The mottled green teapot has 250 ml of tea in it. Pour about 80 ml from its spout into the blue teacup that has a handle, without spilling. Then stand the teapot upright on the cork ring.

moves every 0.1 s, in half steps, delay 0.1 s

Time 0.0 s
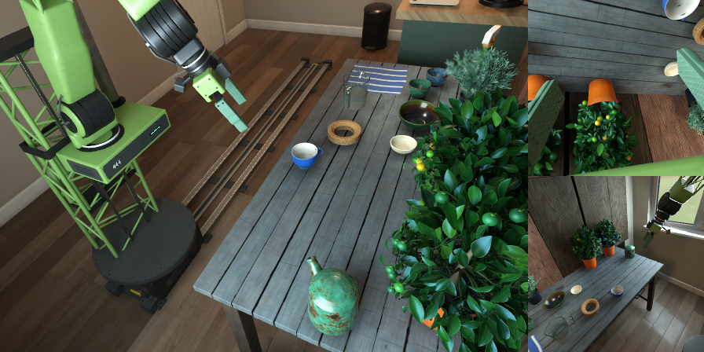C543 R477616427546589506493497600104e378481472

hold
B500500494
B500500479
B500500462
B500500451
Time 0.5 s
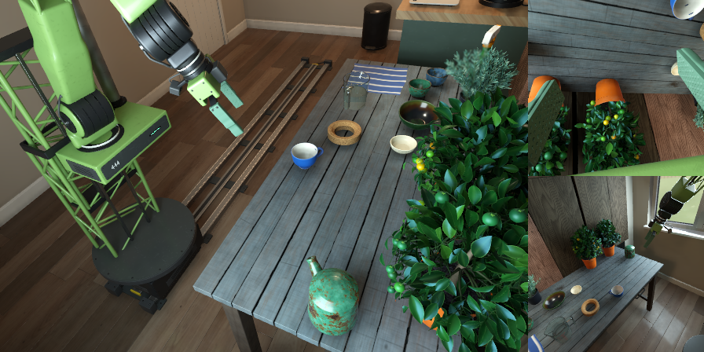C543 R473616421546589504497497600104e377481470

B500500450
B500500460
B500500478
hold
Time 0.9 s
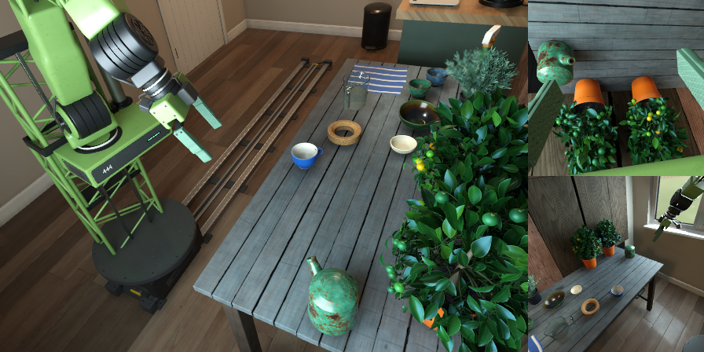C543 R460616401546589498510497599104e371481463

hold
hold
hold
hold
R503504492496496502500
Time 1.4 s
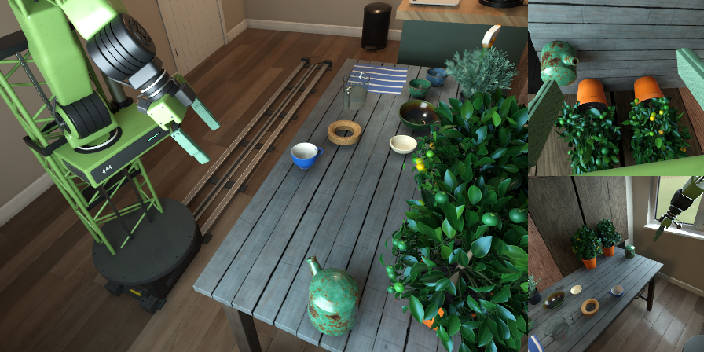C543 R460616401546589498510497599104e371481463

R507508484491490506500
R512516471483480511500
R514522460474472515500
R519528451468464517500
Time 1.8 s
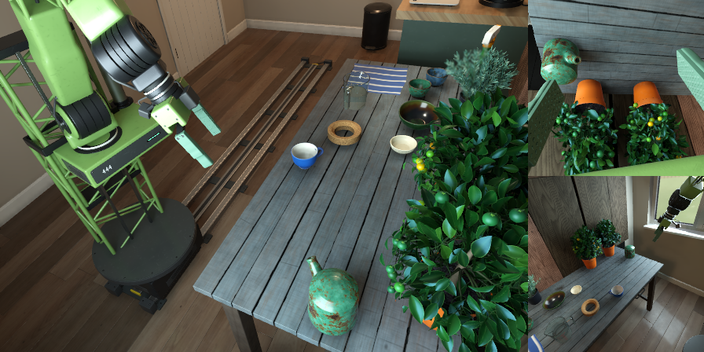C543 R461617398543590495502505600104e374482460

R521528446464460519500
R522530443463458520500
R522528443463456520500
R524526447464454517500
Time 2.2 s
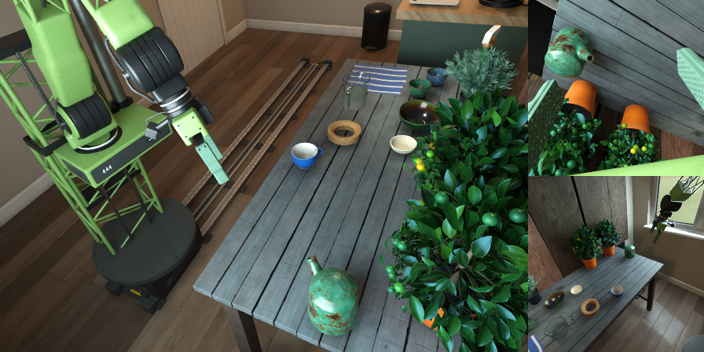C543 R466624386533593482471528591104e383486454

R525526449464452517500
R523524452466450516500
R524526453469450513500
R524526453470450512500
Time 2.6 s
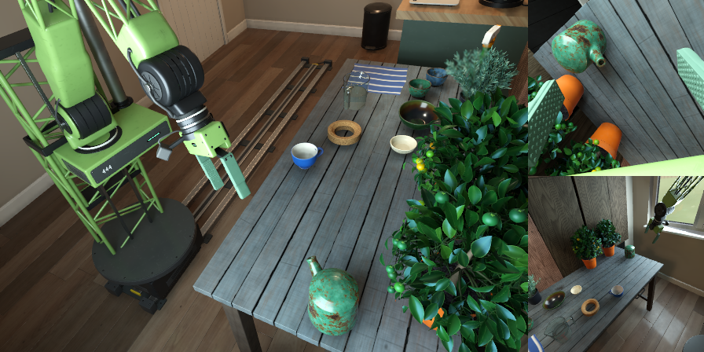C543 R471629375530590469436543564104e391490448

R526528453470448512500
R531528453471450509500
R531528453472454505500
R529526456474458504500
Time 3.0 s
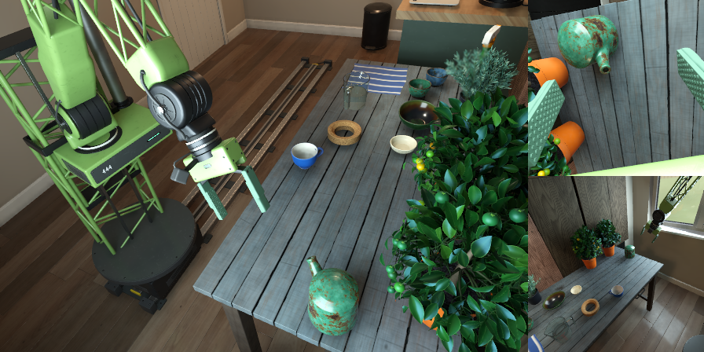C543 R477636365536586463415546524104e398495441

R525524460476462503500
R524522462477466503500
R525526462474464504500
R529530460468456506500
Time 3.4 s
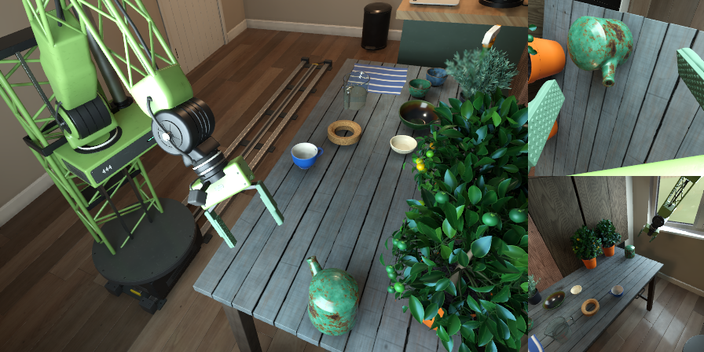C543 R483641356545580460411545489104e402501432

R530530462464452508500
R529528465464450506500
R529528471467450505500
R530530473469448504500
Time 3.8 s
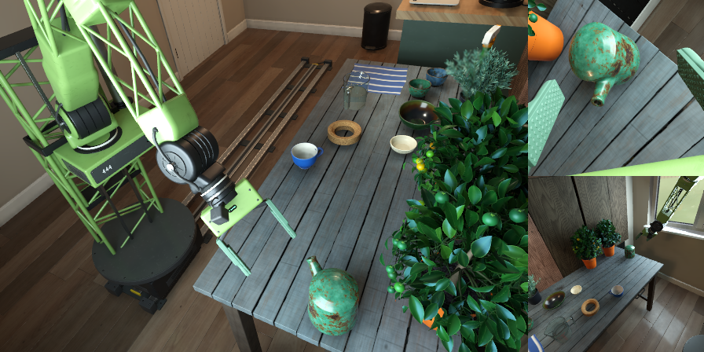C543 R490648348556572458421532448104e408508423

R531532476472446501500
R528534480476444499500
R529534486480442498500
R527532491482442499500
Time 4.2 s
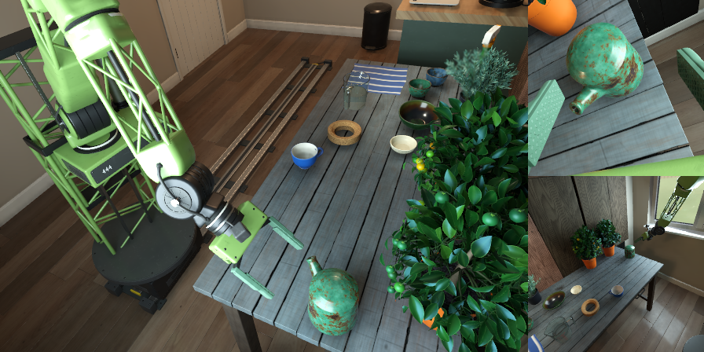C543 R498655342572564472454514413104e411520407

R522532495483448500500
R516528498487454499500
R515526500491462499500
R512524502494470500500
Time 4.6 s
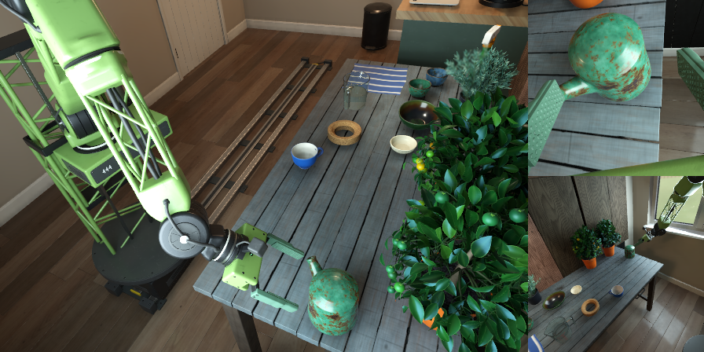C543 R502661341578562492486504401104e412527399

R510516503494478500500
R505512502497486499500
R504508500500494500500
hold
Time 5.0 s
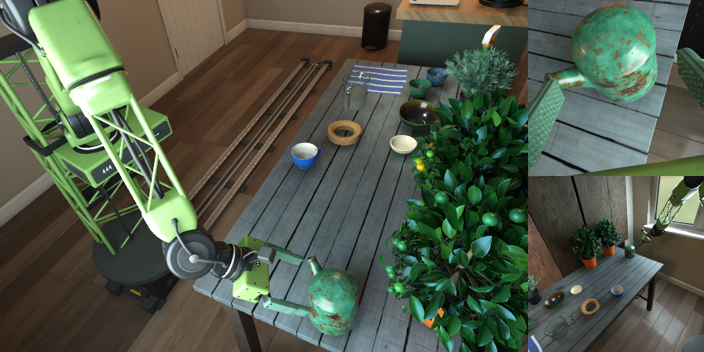C543 R504666342578562503504500400104e413533394

R501500502
hold
hold
R509502501
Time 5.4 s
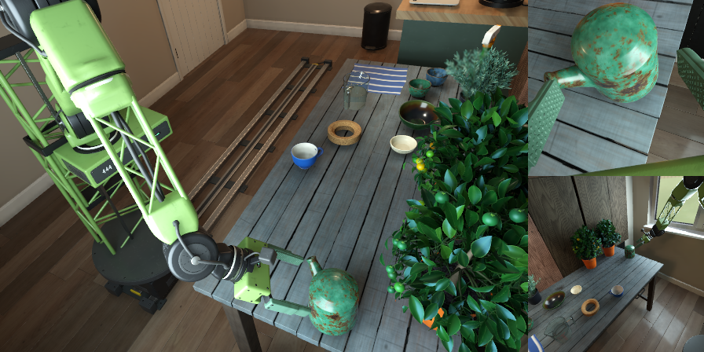C543 R504666342578562504504500400104e414533394

R520504501
R531510502
R536514503
R539518501
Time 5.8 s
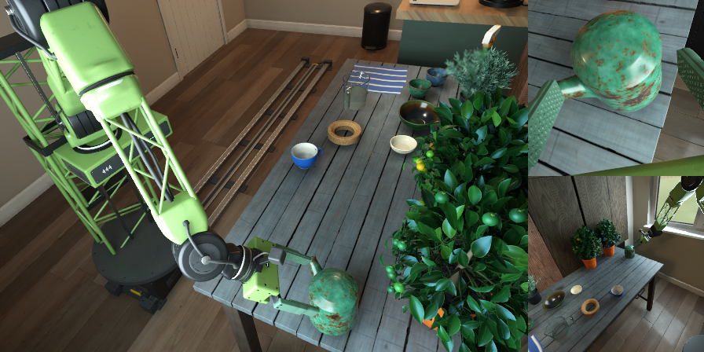C543 R510668342578562504504500400104e418536394

R540518503
R536518503
R530518501
R524516501
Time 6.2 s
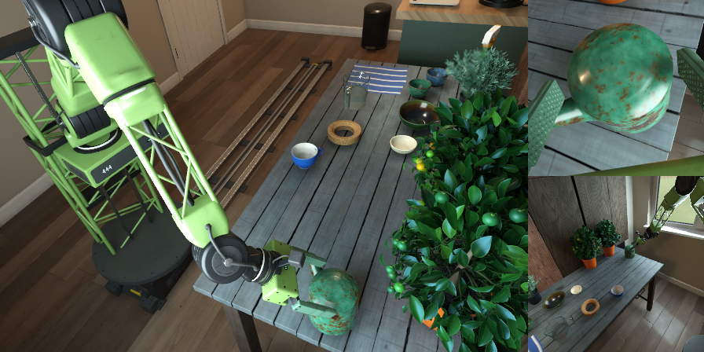C543 R517672343578562504504500400104e422539394

R520514502
R515510500
R511510500
R506506500
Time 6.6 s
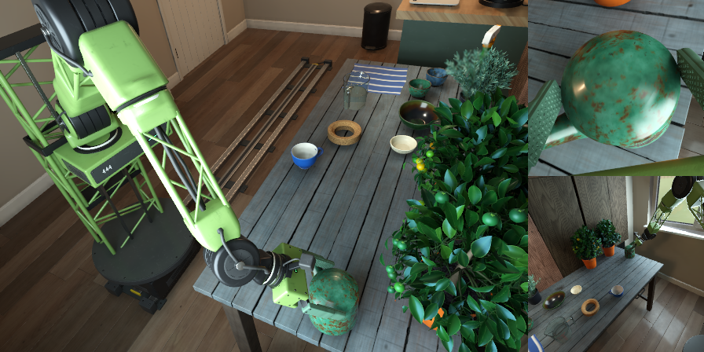C543 R521674343578562504504500400104e426543393

hold
hold
R500500500500500500460
R500500500500500500460
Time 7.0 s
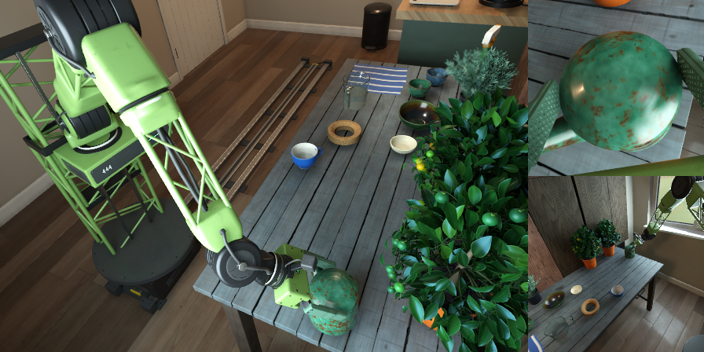C543 R522675343578562504504500400104e426543393

R500500500500500500460
hold
hold
hold
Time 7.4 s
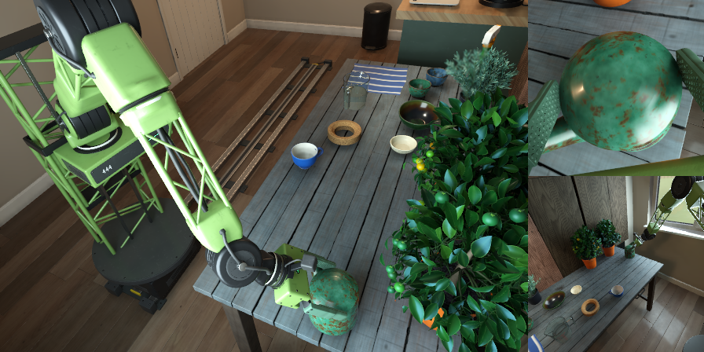C543 R522675343578562504504500400102e426543393

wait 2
R500496500
R500490500
R497478503
R493466509
R485458517
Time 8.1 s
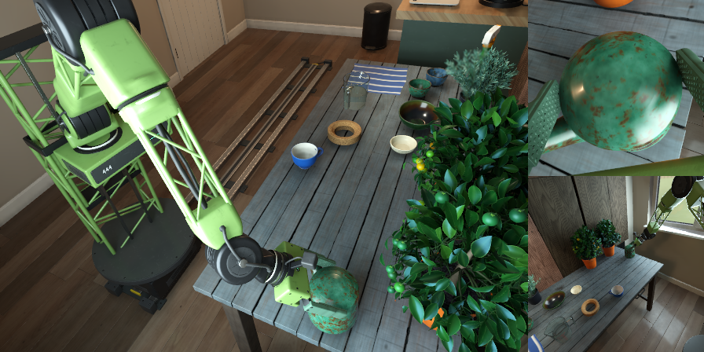C543 R522673343578563504504500400102e426542394

R478454526
R468454539
R460462551
R453472560
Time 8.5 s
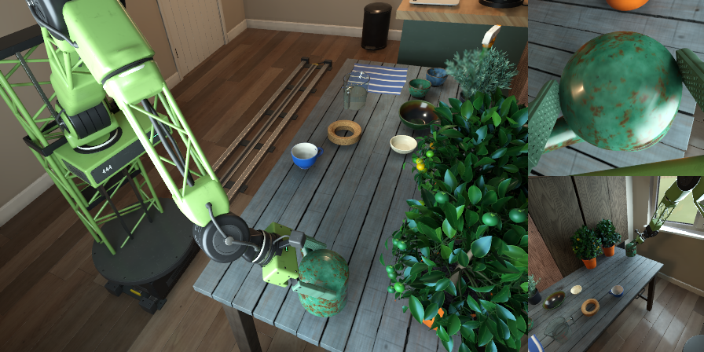C543 R516664350578563503504500400102e422533400

R450476563
R453482560
R459488553
R468492543
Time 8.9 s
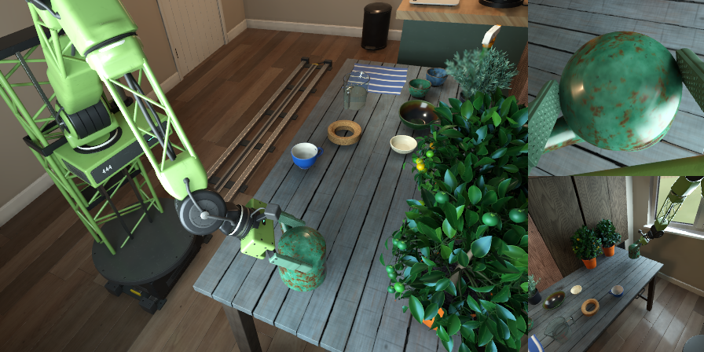C543 R505660365578563503504500400102e415522408

R473494535
R481494523
R488494513
hold
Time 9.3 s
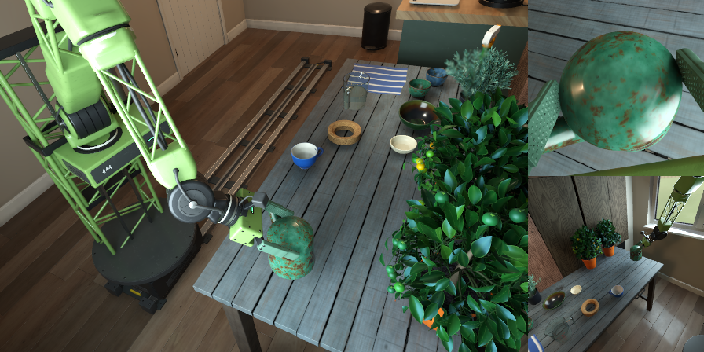C543 R501660370578563503504500400102e414520410

hold
hold
R498496501 B500500504
B500500517
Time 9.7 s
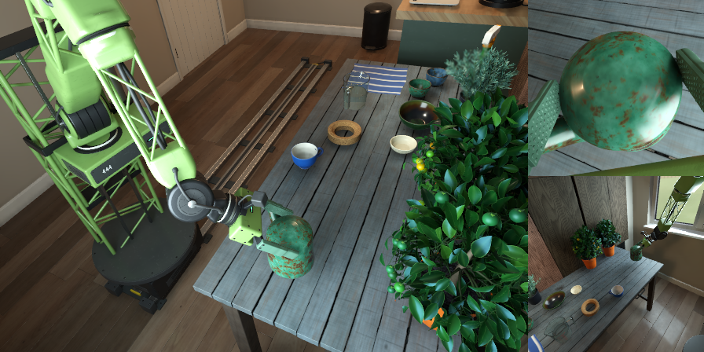C543 R501660370578563504504500400102e413519410

B500500534
B500500550
B500500560
B500500564
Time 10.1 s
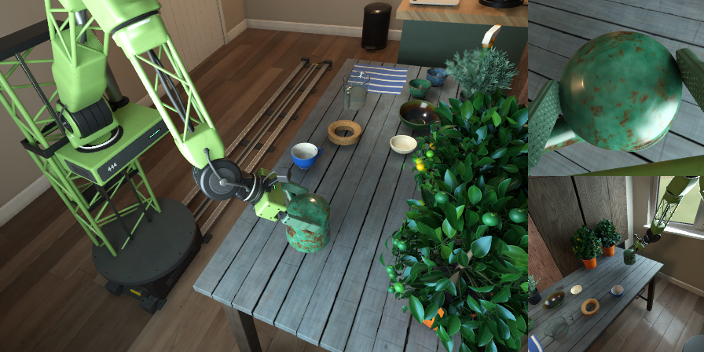C543 R515660392577563513516500401102e422519419

B500500562
B500500555
B500500543
B500500526
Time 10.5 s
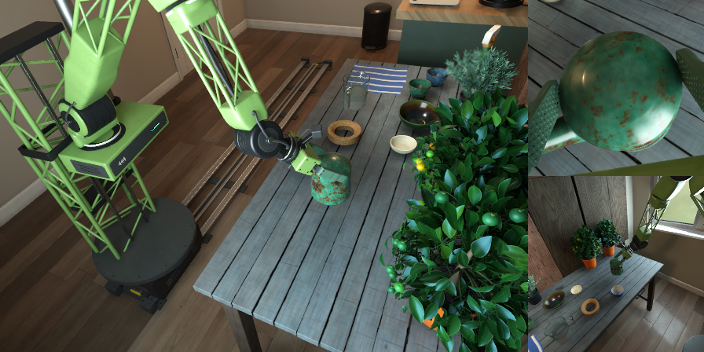C543 R534660431573563527535500406102e439519443

B500500510
hold
R497494499501500497500
hold
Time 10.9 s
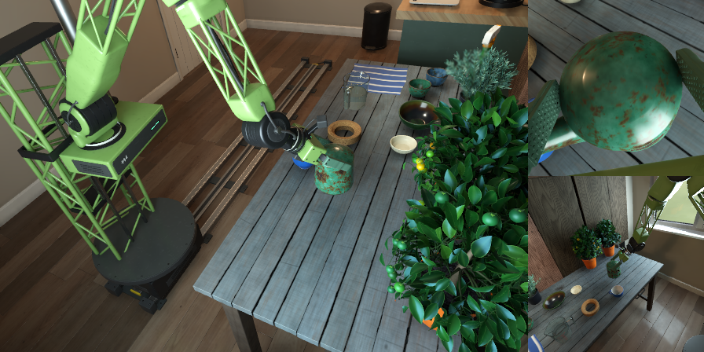C543 R535660435573562528536500407102e440519445

hold
R500496504499500498500
R500498511497500497500
R500500522492502497500
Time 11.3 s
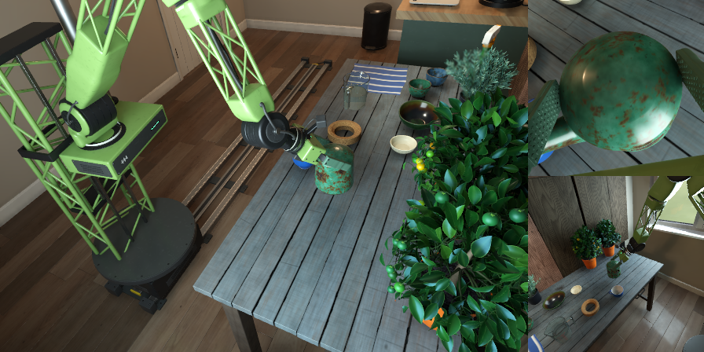C543 R535660436573562527536498407102e440519445

R501502530487502495500
R504504537484502492500
R503510540480502493500
R503512540477502492500
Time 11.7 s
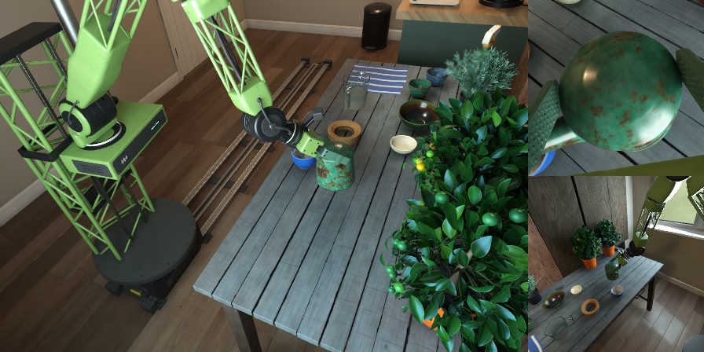C543 R536662443577562517534484407102e443519453

R502512538479502491500
R502514532482502492500
R502508525485500495500
R498504516490500496500
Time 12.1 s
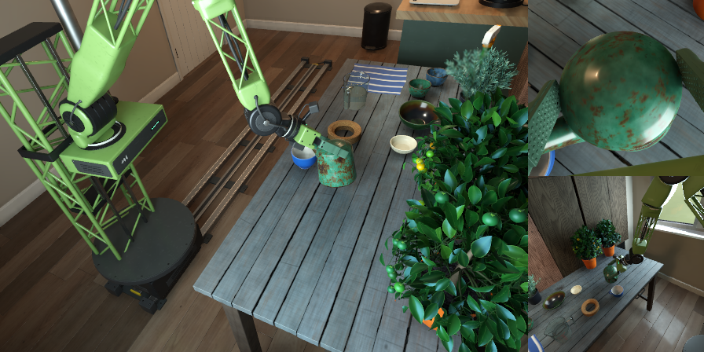C543 R537665449580560508531470410102e447520459

R499500509
hold
R498496501497500499500
hold
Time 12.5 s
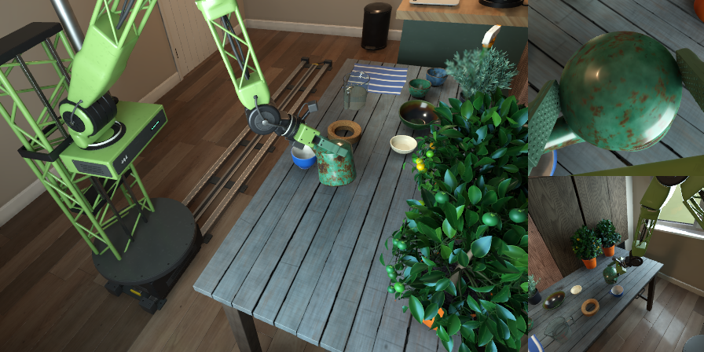C543 R537666451580559506531467411102e448520461

hold
R496502506494500496500
R494506511489500494500
R491508515484500493500
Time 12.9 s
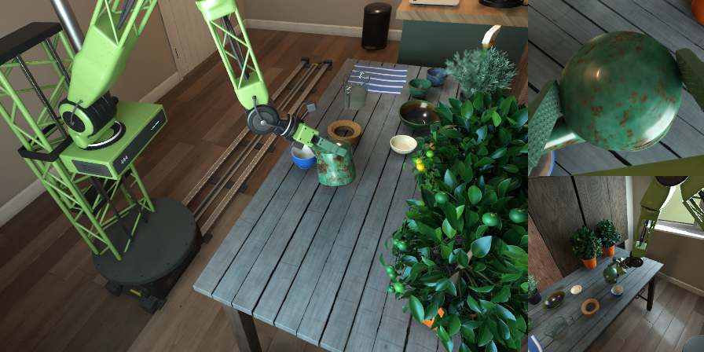C543 R536668452581558503530462413102e450521462

R490504513482500492500
R492498512482500492500
R496492510482500492500
R497488508484500493500
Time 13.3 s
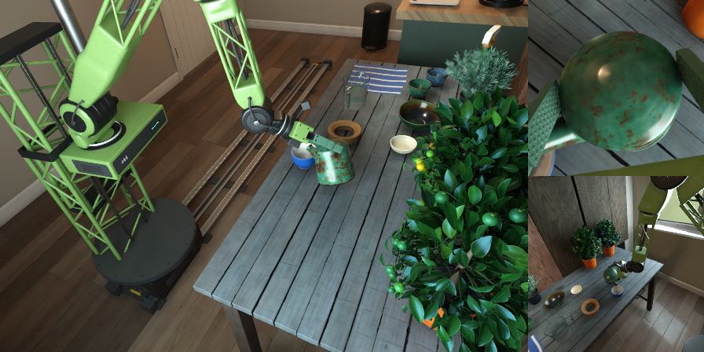C543 R535668454584554496528450418102e452522465

R496490506488500496500
R497490503490500496500
R498488505491498495500
R500490504491500495500
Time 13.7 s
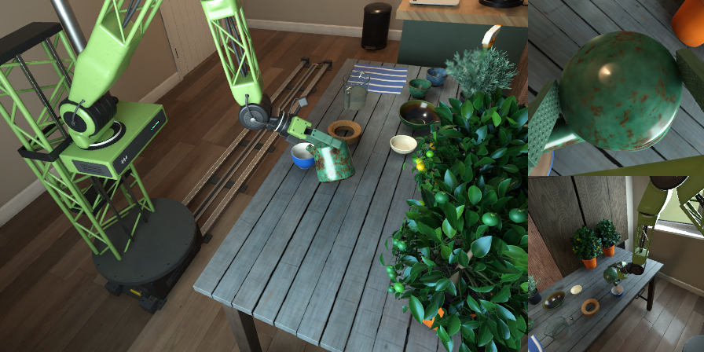C543 R535667455585551491527443423102e453522469

R497490503491500495500
R497492503491500495500
R496492502492500497500
R499492503492500497500
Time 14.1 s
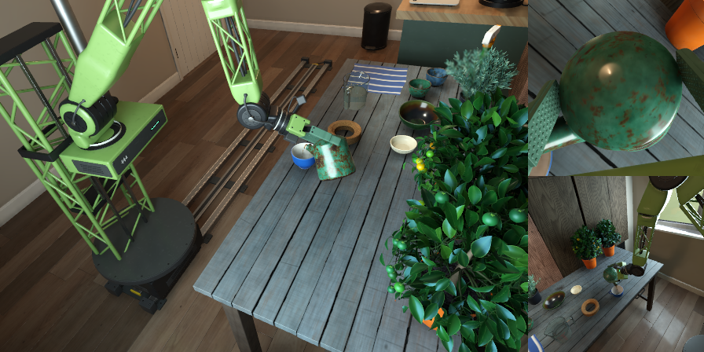C543 R534666456587549489525438426102e453522470

R499492503494500496500
R499494503494500496500
R499494503494500496500
R499494503494500496500
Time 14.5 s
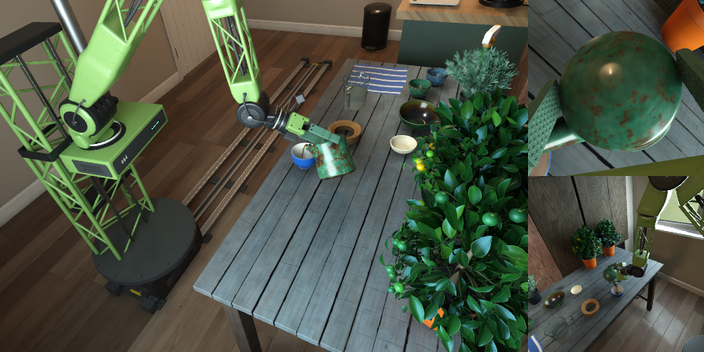C543 R534665456587547487525435428102e454522471

hold
R498494501
hold
hold
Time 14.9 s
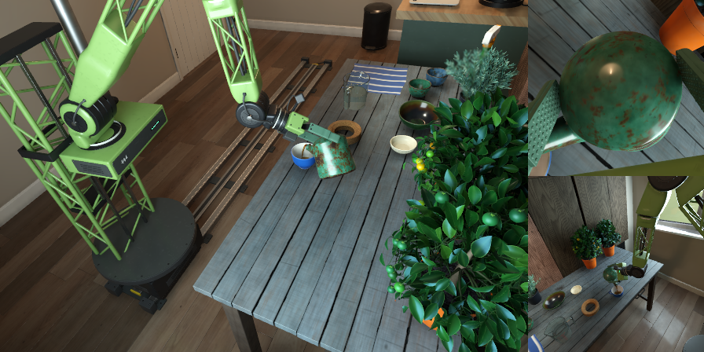C543 R534665457587547486524434429102e454522472

R500496500497500497500
hold
R498496501497500499500
R498494501
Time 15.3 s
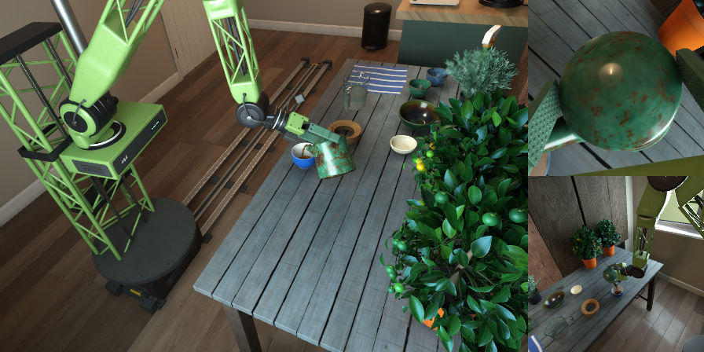C543 R534665457588546486524434429102e454523472

hold
hold
hold
R499494498
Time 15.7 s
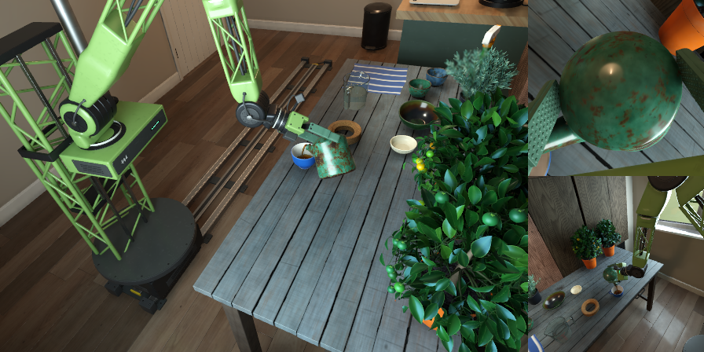C543 R534665457587547486524434429102e454522472

hold
hold
hold
hold
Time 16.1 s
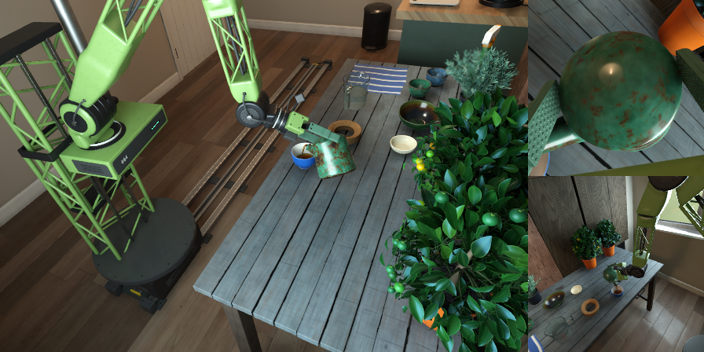C543 R534665457587547486524434429102e454522472

hold
hold
hold
hold
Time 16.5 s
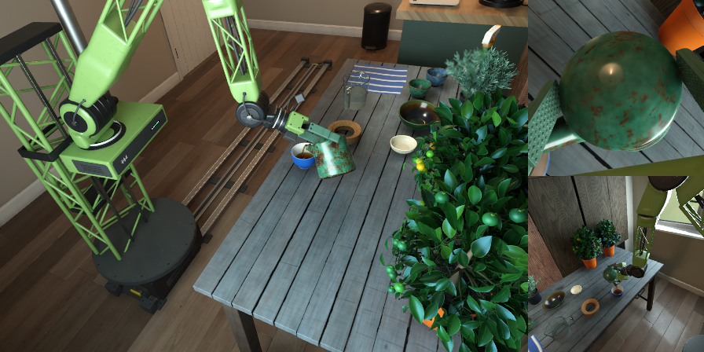C543 R534665457587547486524434429102e454522472

hold
hold
hold
hold
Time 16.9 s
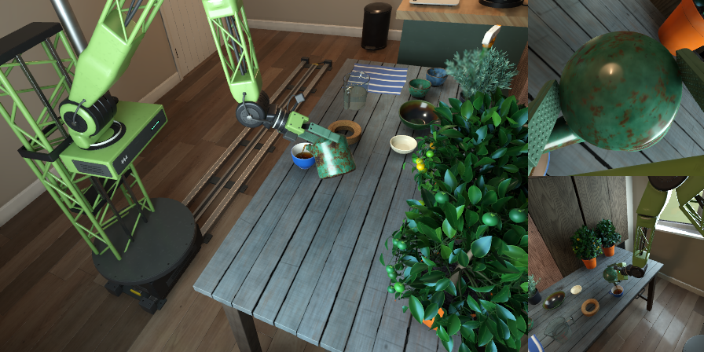C543 R534665457587547486524434429102e454522472

hold
hold
hold
hold
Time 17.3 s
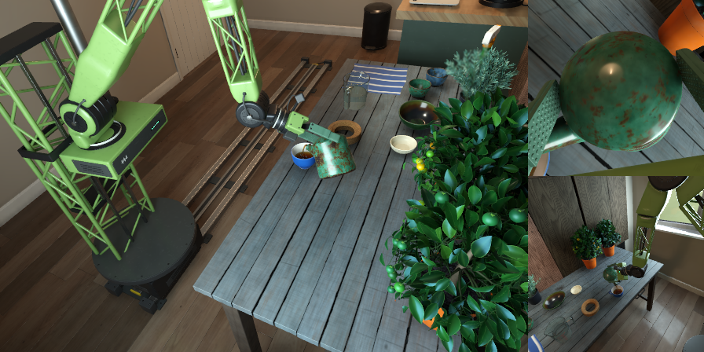C543 R534665457587547486524434429102e454522472

hold
hold
hold
hold
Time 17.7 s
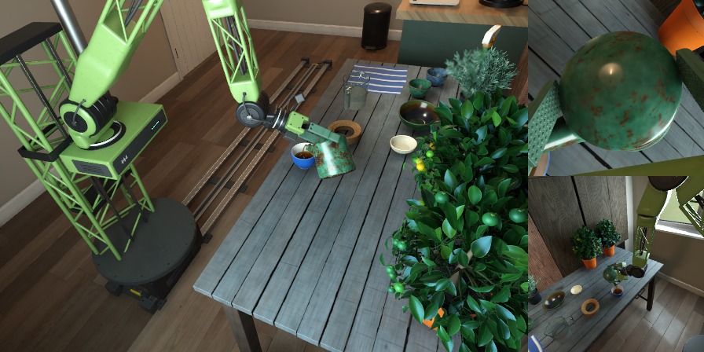C543 R534665457587547486524434429102e454522472

hold
hold
hold
hold
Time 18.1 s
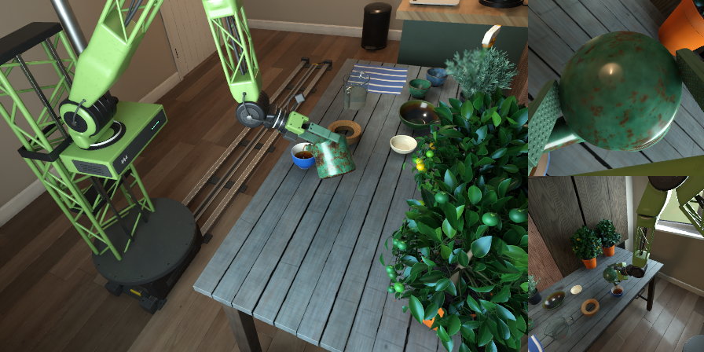C543 R534665457587547486524434429102e454522472

hold
hold
hold
hold
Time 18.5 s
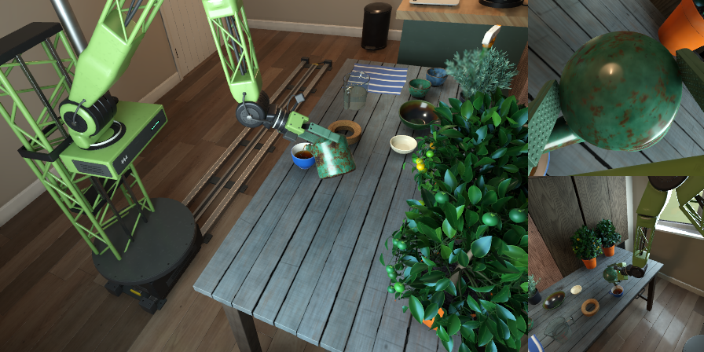C543 R534665457587547486524434429102e454522472

hold
hold
hold
hold
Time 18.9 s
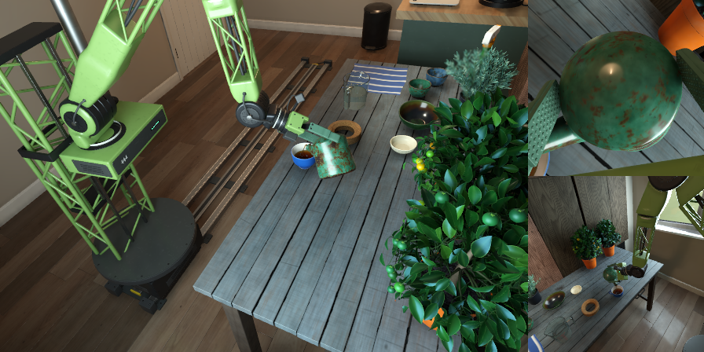C543 R534665457587547486524434429102e454522472

hold
hold
hold
hold
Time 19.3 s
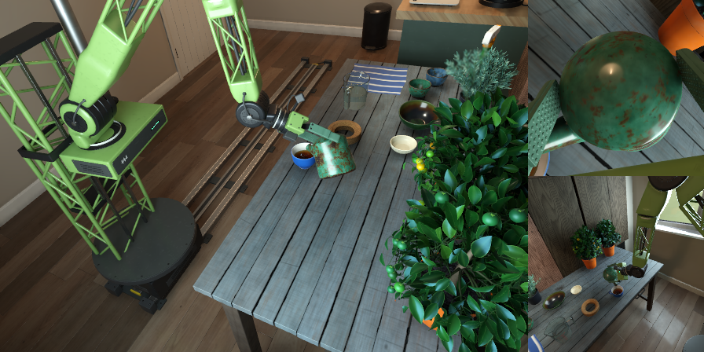C543 R534665457587547486524434429102e454522472

hold
hold
hold
hold
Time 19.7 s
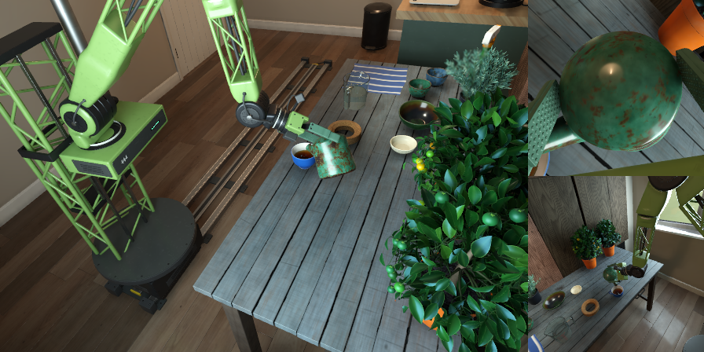C543 R534665457587547486524434429102e454522472

hold
hold
R499498498502500499500
R500502494510500503500
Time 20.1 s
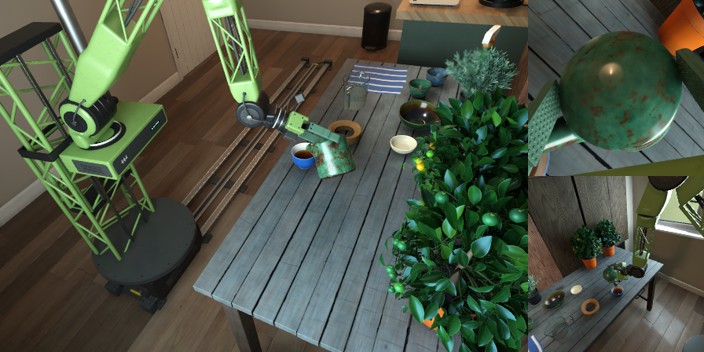C543 R534665457587547486524434429102e454522472

R502508488517500506500
R504512488525500507500
R505510485529500508500
R508502484529500508500
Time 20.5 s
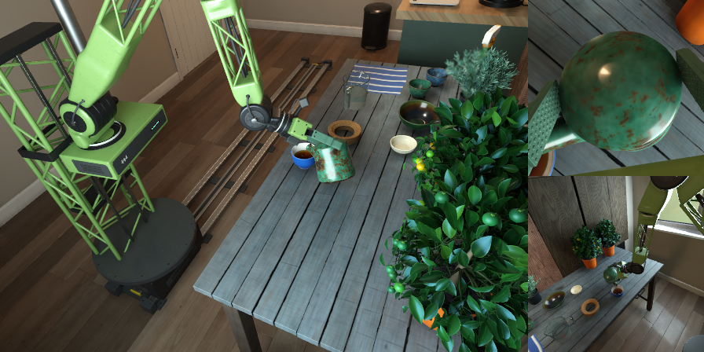C543 R535668455584554496528449419102e452522468

R520486485527500508500
R535472495527500508500
R549468519527500508500
R559470545527500508500
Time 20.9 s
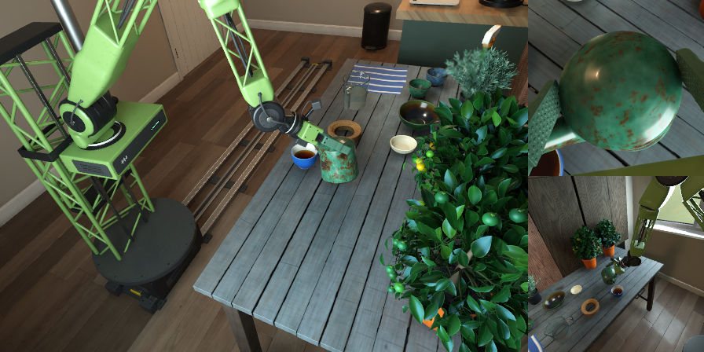C543 R541665453579560509532472409102e449520463

R558472567526500507500
R547474578524500505500
R535480587519500505500
R524486592515500505500
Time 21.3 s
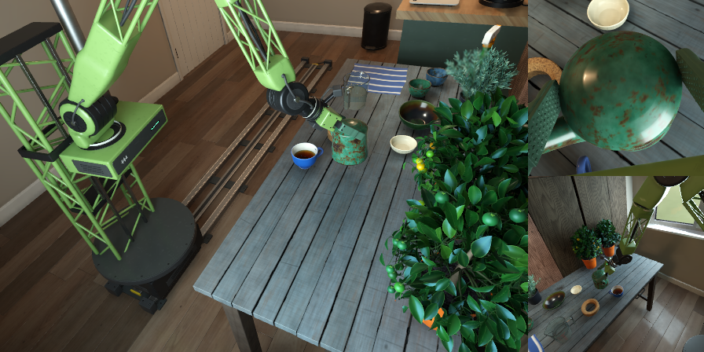C543 R553661471575563523533494406102e451520472

R514490592510498503500
R509494591
R505498591
R501502588
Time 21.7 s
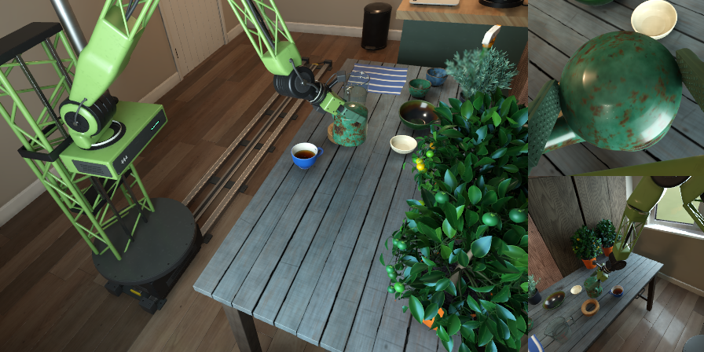C543 R556660489573563525534498406102e453519481

R499506576502498499500
R496508564
R496508549502500499500
R497506540502500499500
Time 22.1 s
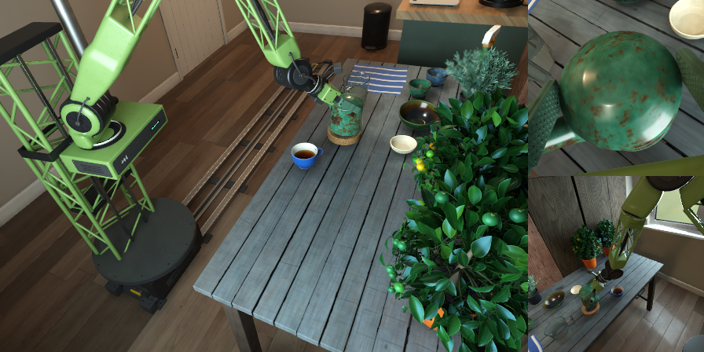C543 R556662505573563526534499406102e455520492

R497506525
R497504514
hold
hold
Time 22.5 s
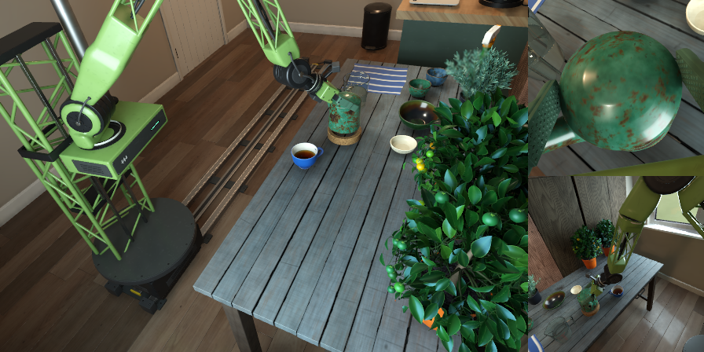C543 R555664510573563527534500406102e457521496

R498496501502500499500
R498496501
hold
hold
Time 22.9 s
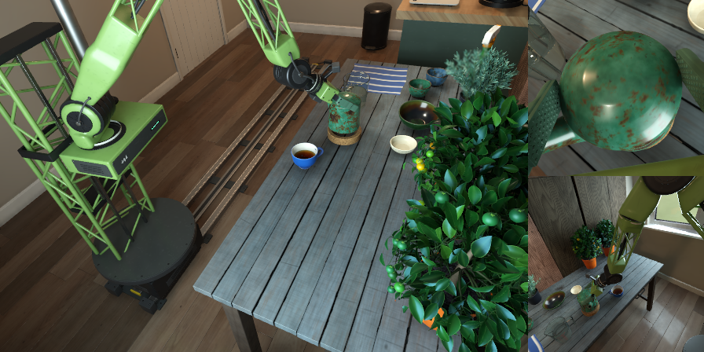C543 R555664510573563527534500406102e457521496

R499500498
R502506499
R502508499
R500508500
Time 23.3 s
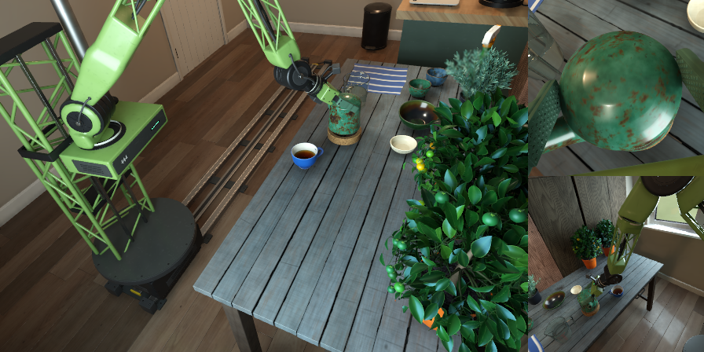C543 R556666510573563527534500406102e458522496

R499506498
R500504500
R500500500
R498498501
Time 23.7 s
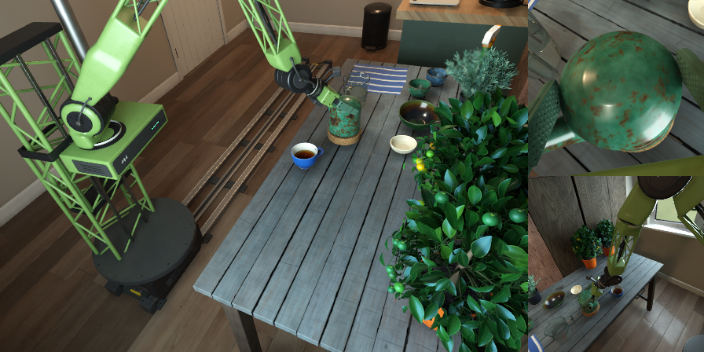C543 R556668510573563527534500406102e459524496

R497498499
hold
hold
R500502500500500500510
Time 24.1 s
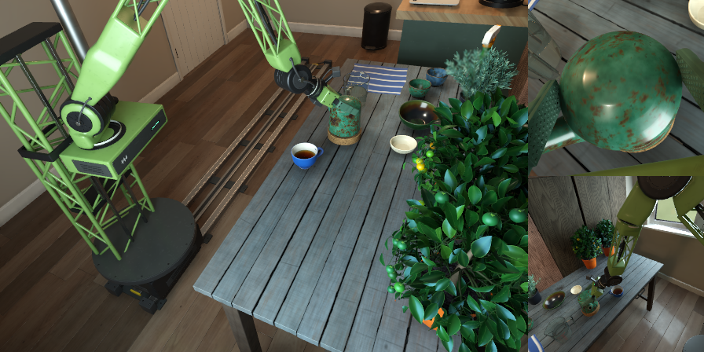C543 R556668510573562527534500406102e459524496

hold
R498500501
R496496500
R493492499
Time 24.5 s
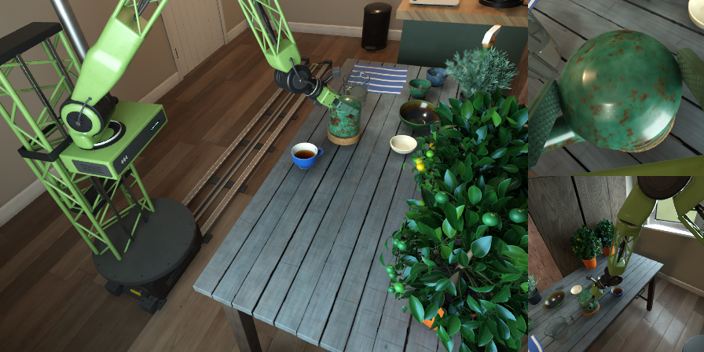C543 R555668510573562527534500406104e459524496

R490486496
R487476495
R484468493
R484460493
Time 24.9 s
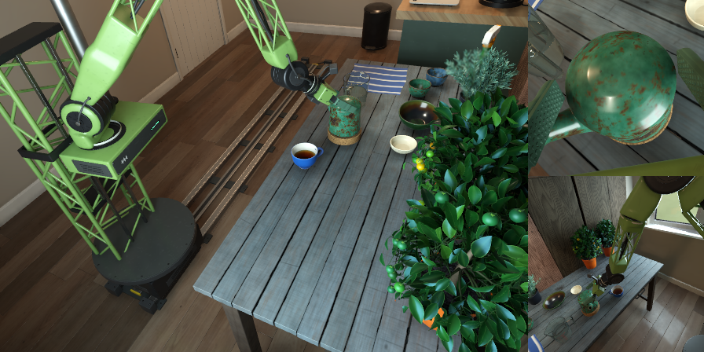C543 R553664509573562527534500406104e457521495

R485452495
R483444496
R483434494
R484428493
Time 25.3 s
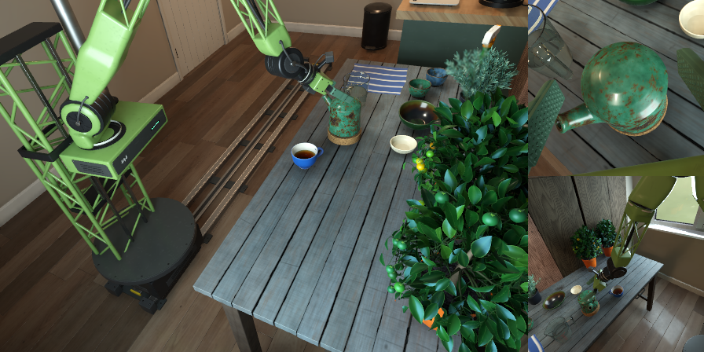C543 R549651507573562527534500406104e445511495

R490430496
R492436497
R492446497
R495460498
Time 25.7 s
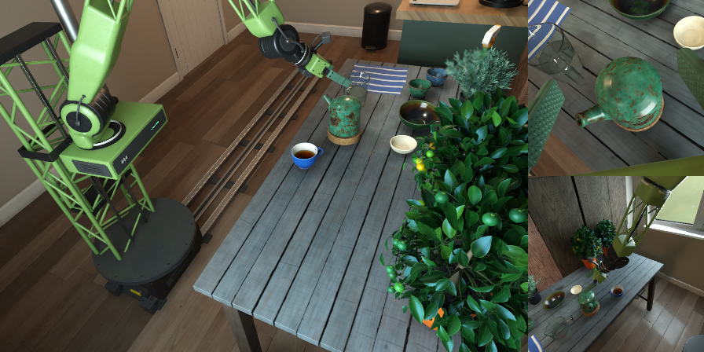C543 R547637507573562527534500406104e434503495

R499474498
R500486500
hold
hold
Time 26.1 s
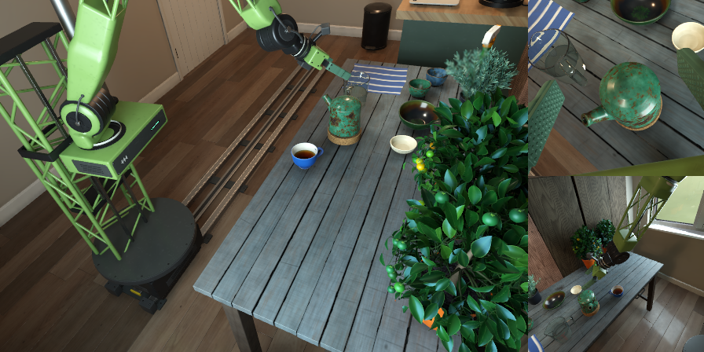C543 R546633506573562527534500406104e431501495

hold
hold
hold
hold
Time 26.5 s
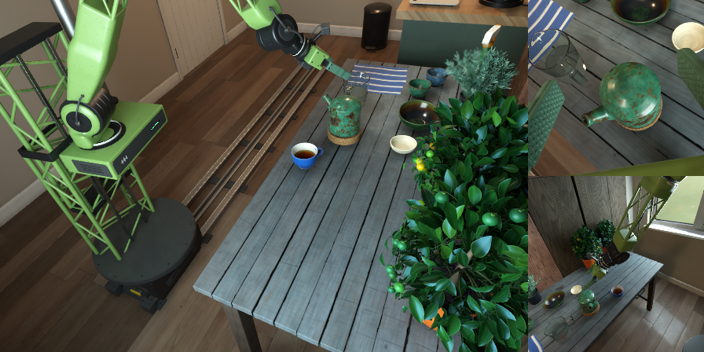C543 R546633506573562527534500406104e431501495

hold
hold
hold
hold
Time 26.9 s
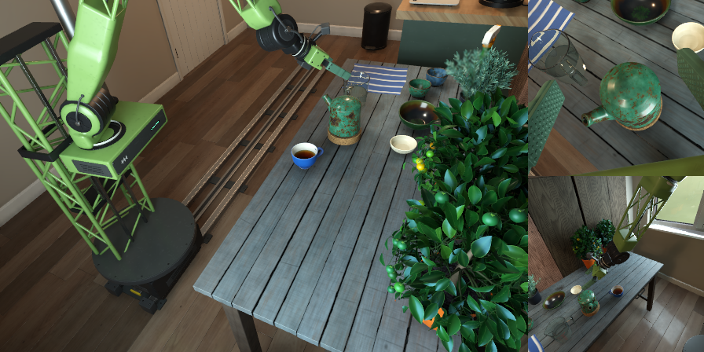C543 R546633506573562527534500406104e431501495

hold
hold
hold
hold
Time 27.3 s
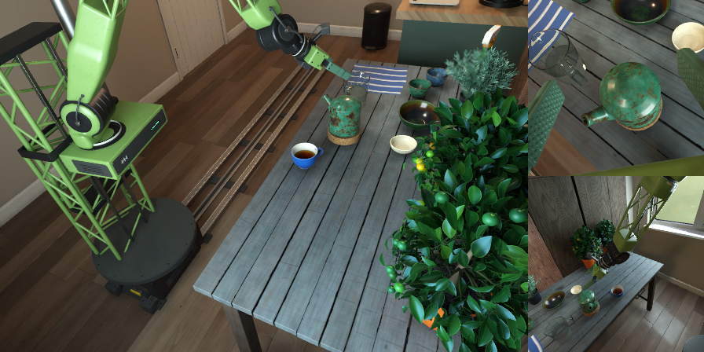C543 R546633506573562527534500406104e431501495

hold
hold
hold
hold
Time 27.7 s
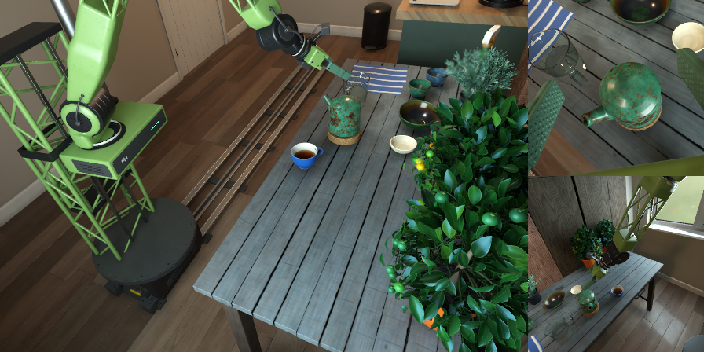C543 R546633506573562527534500406104e431501495

done
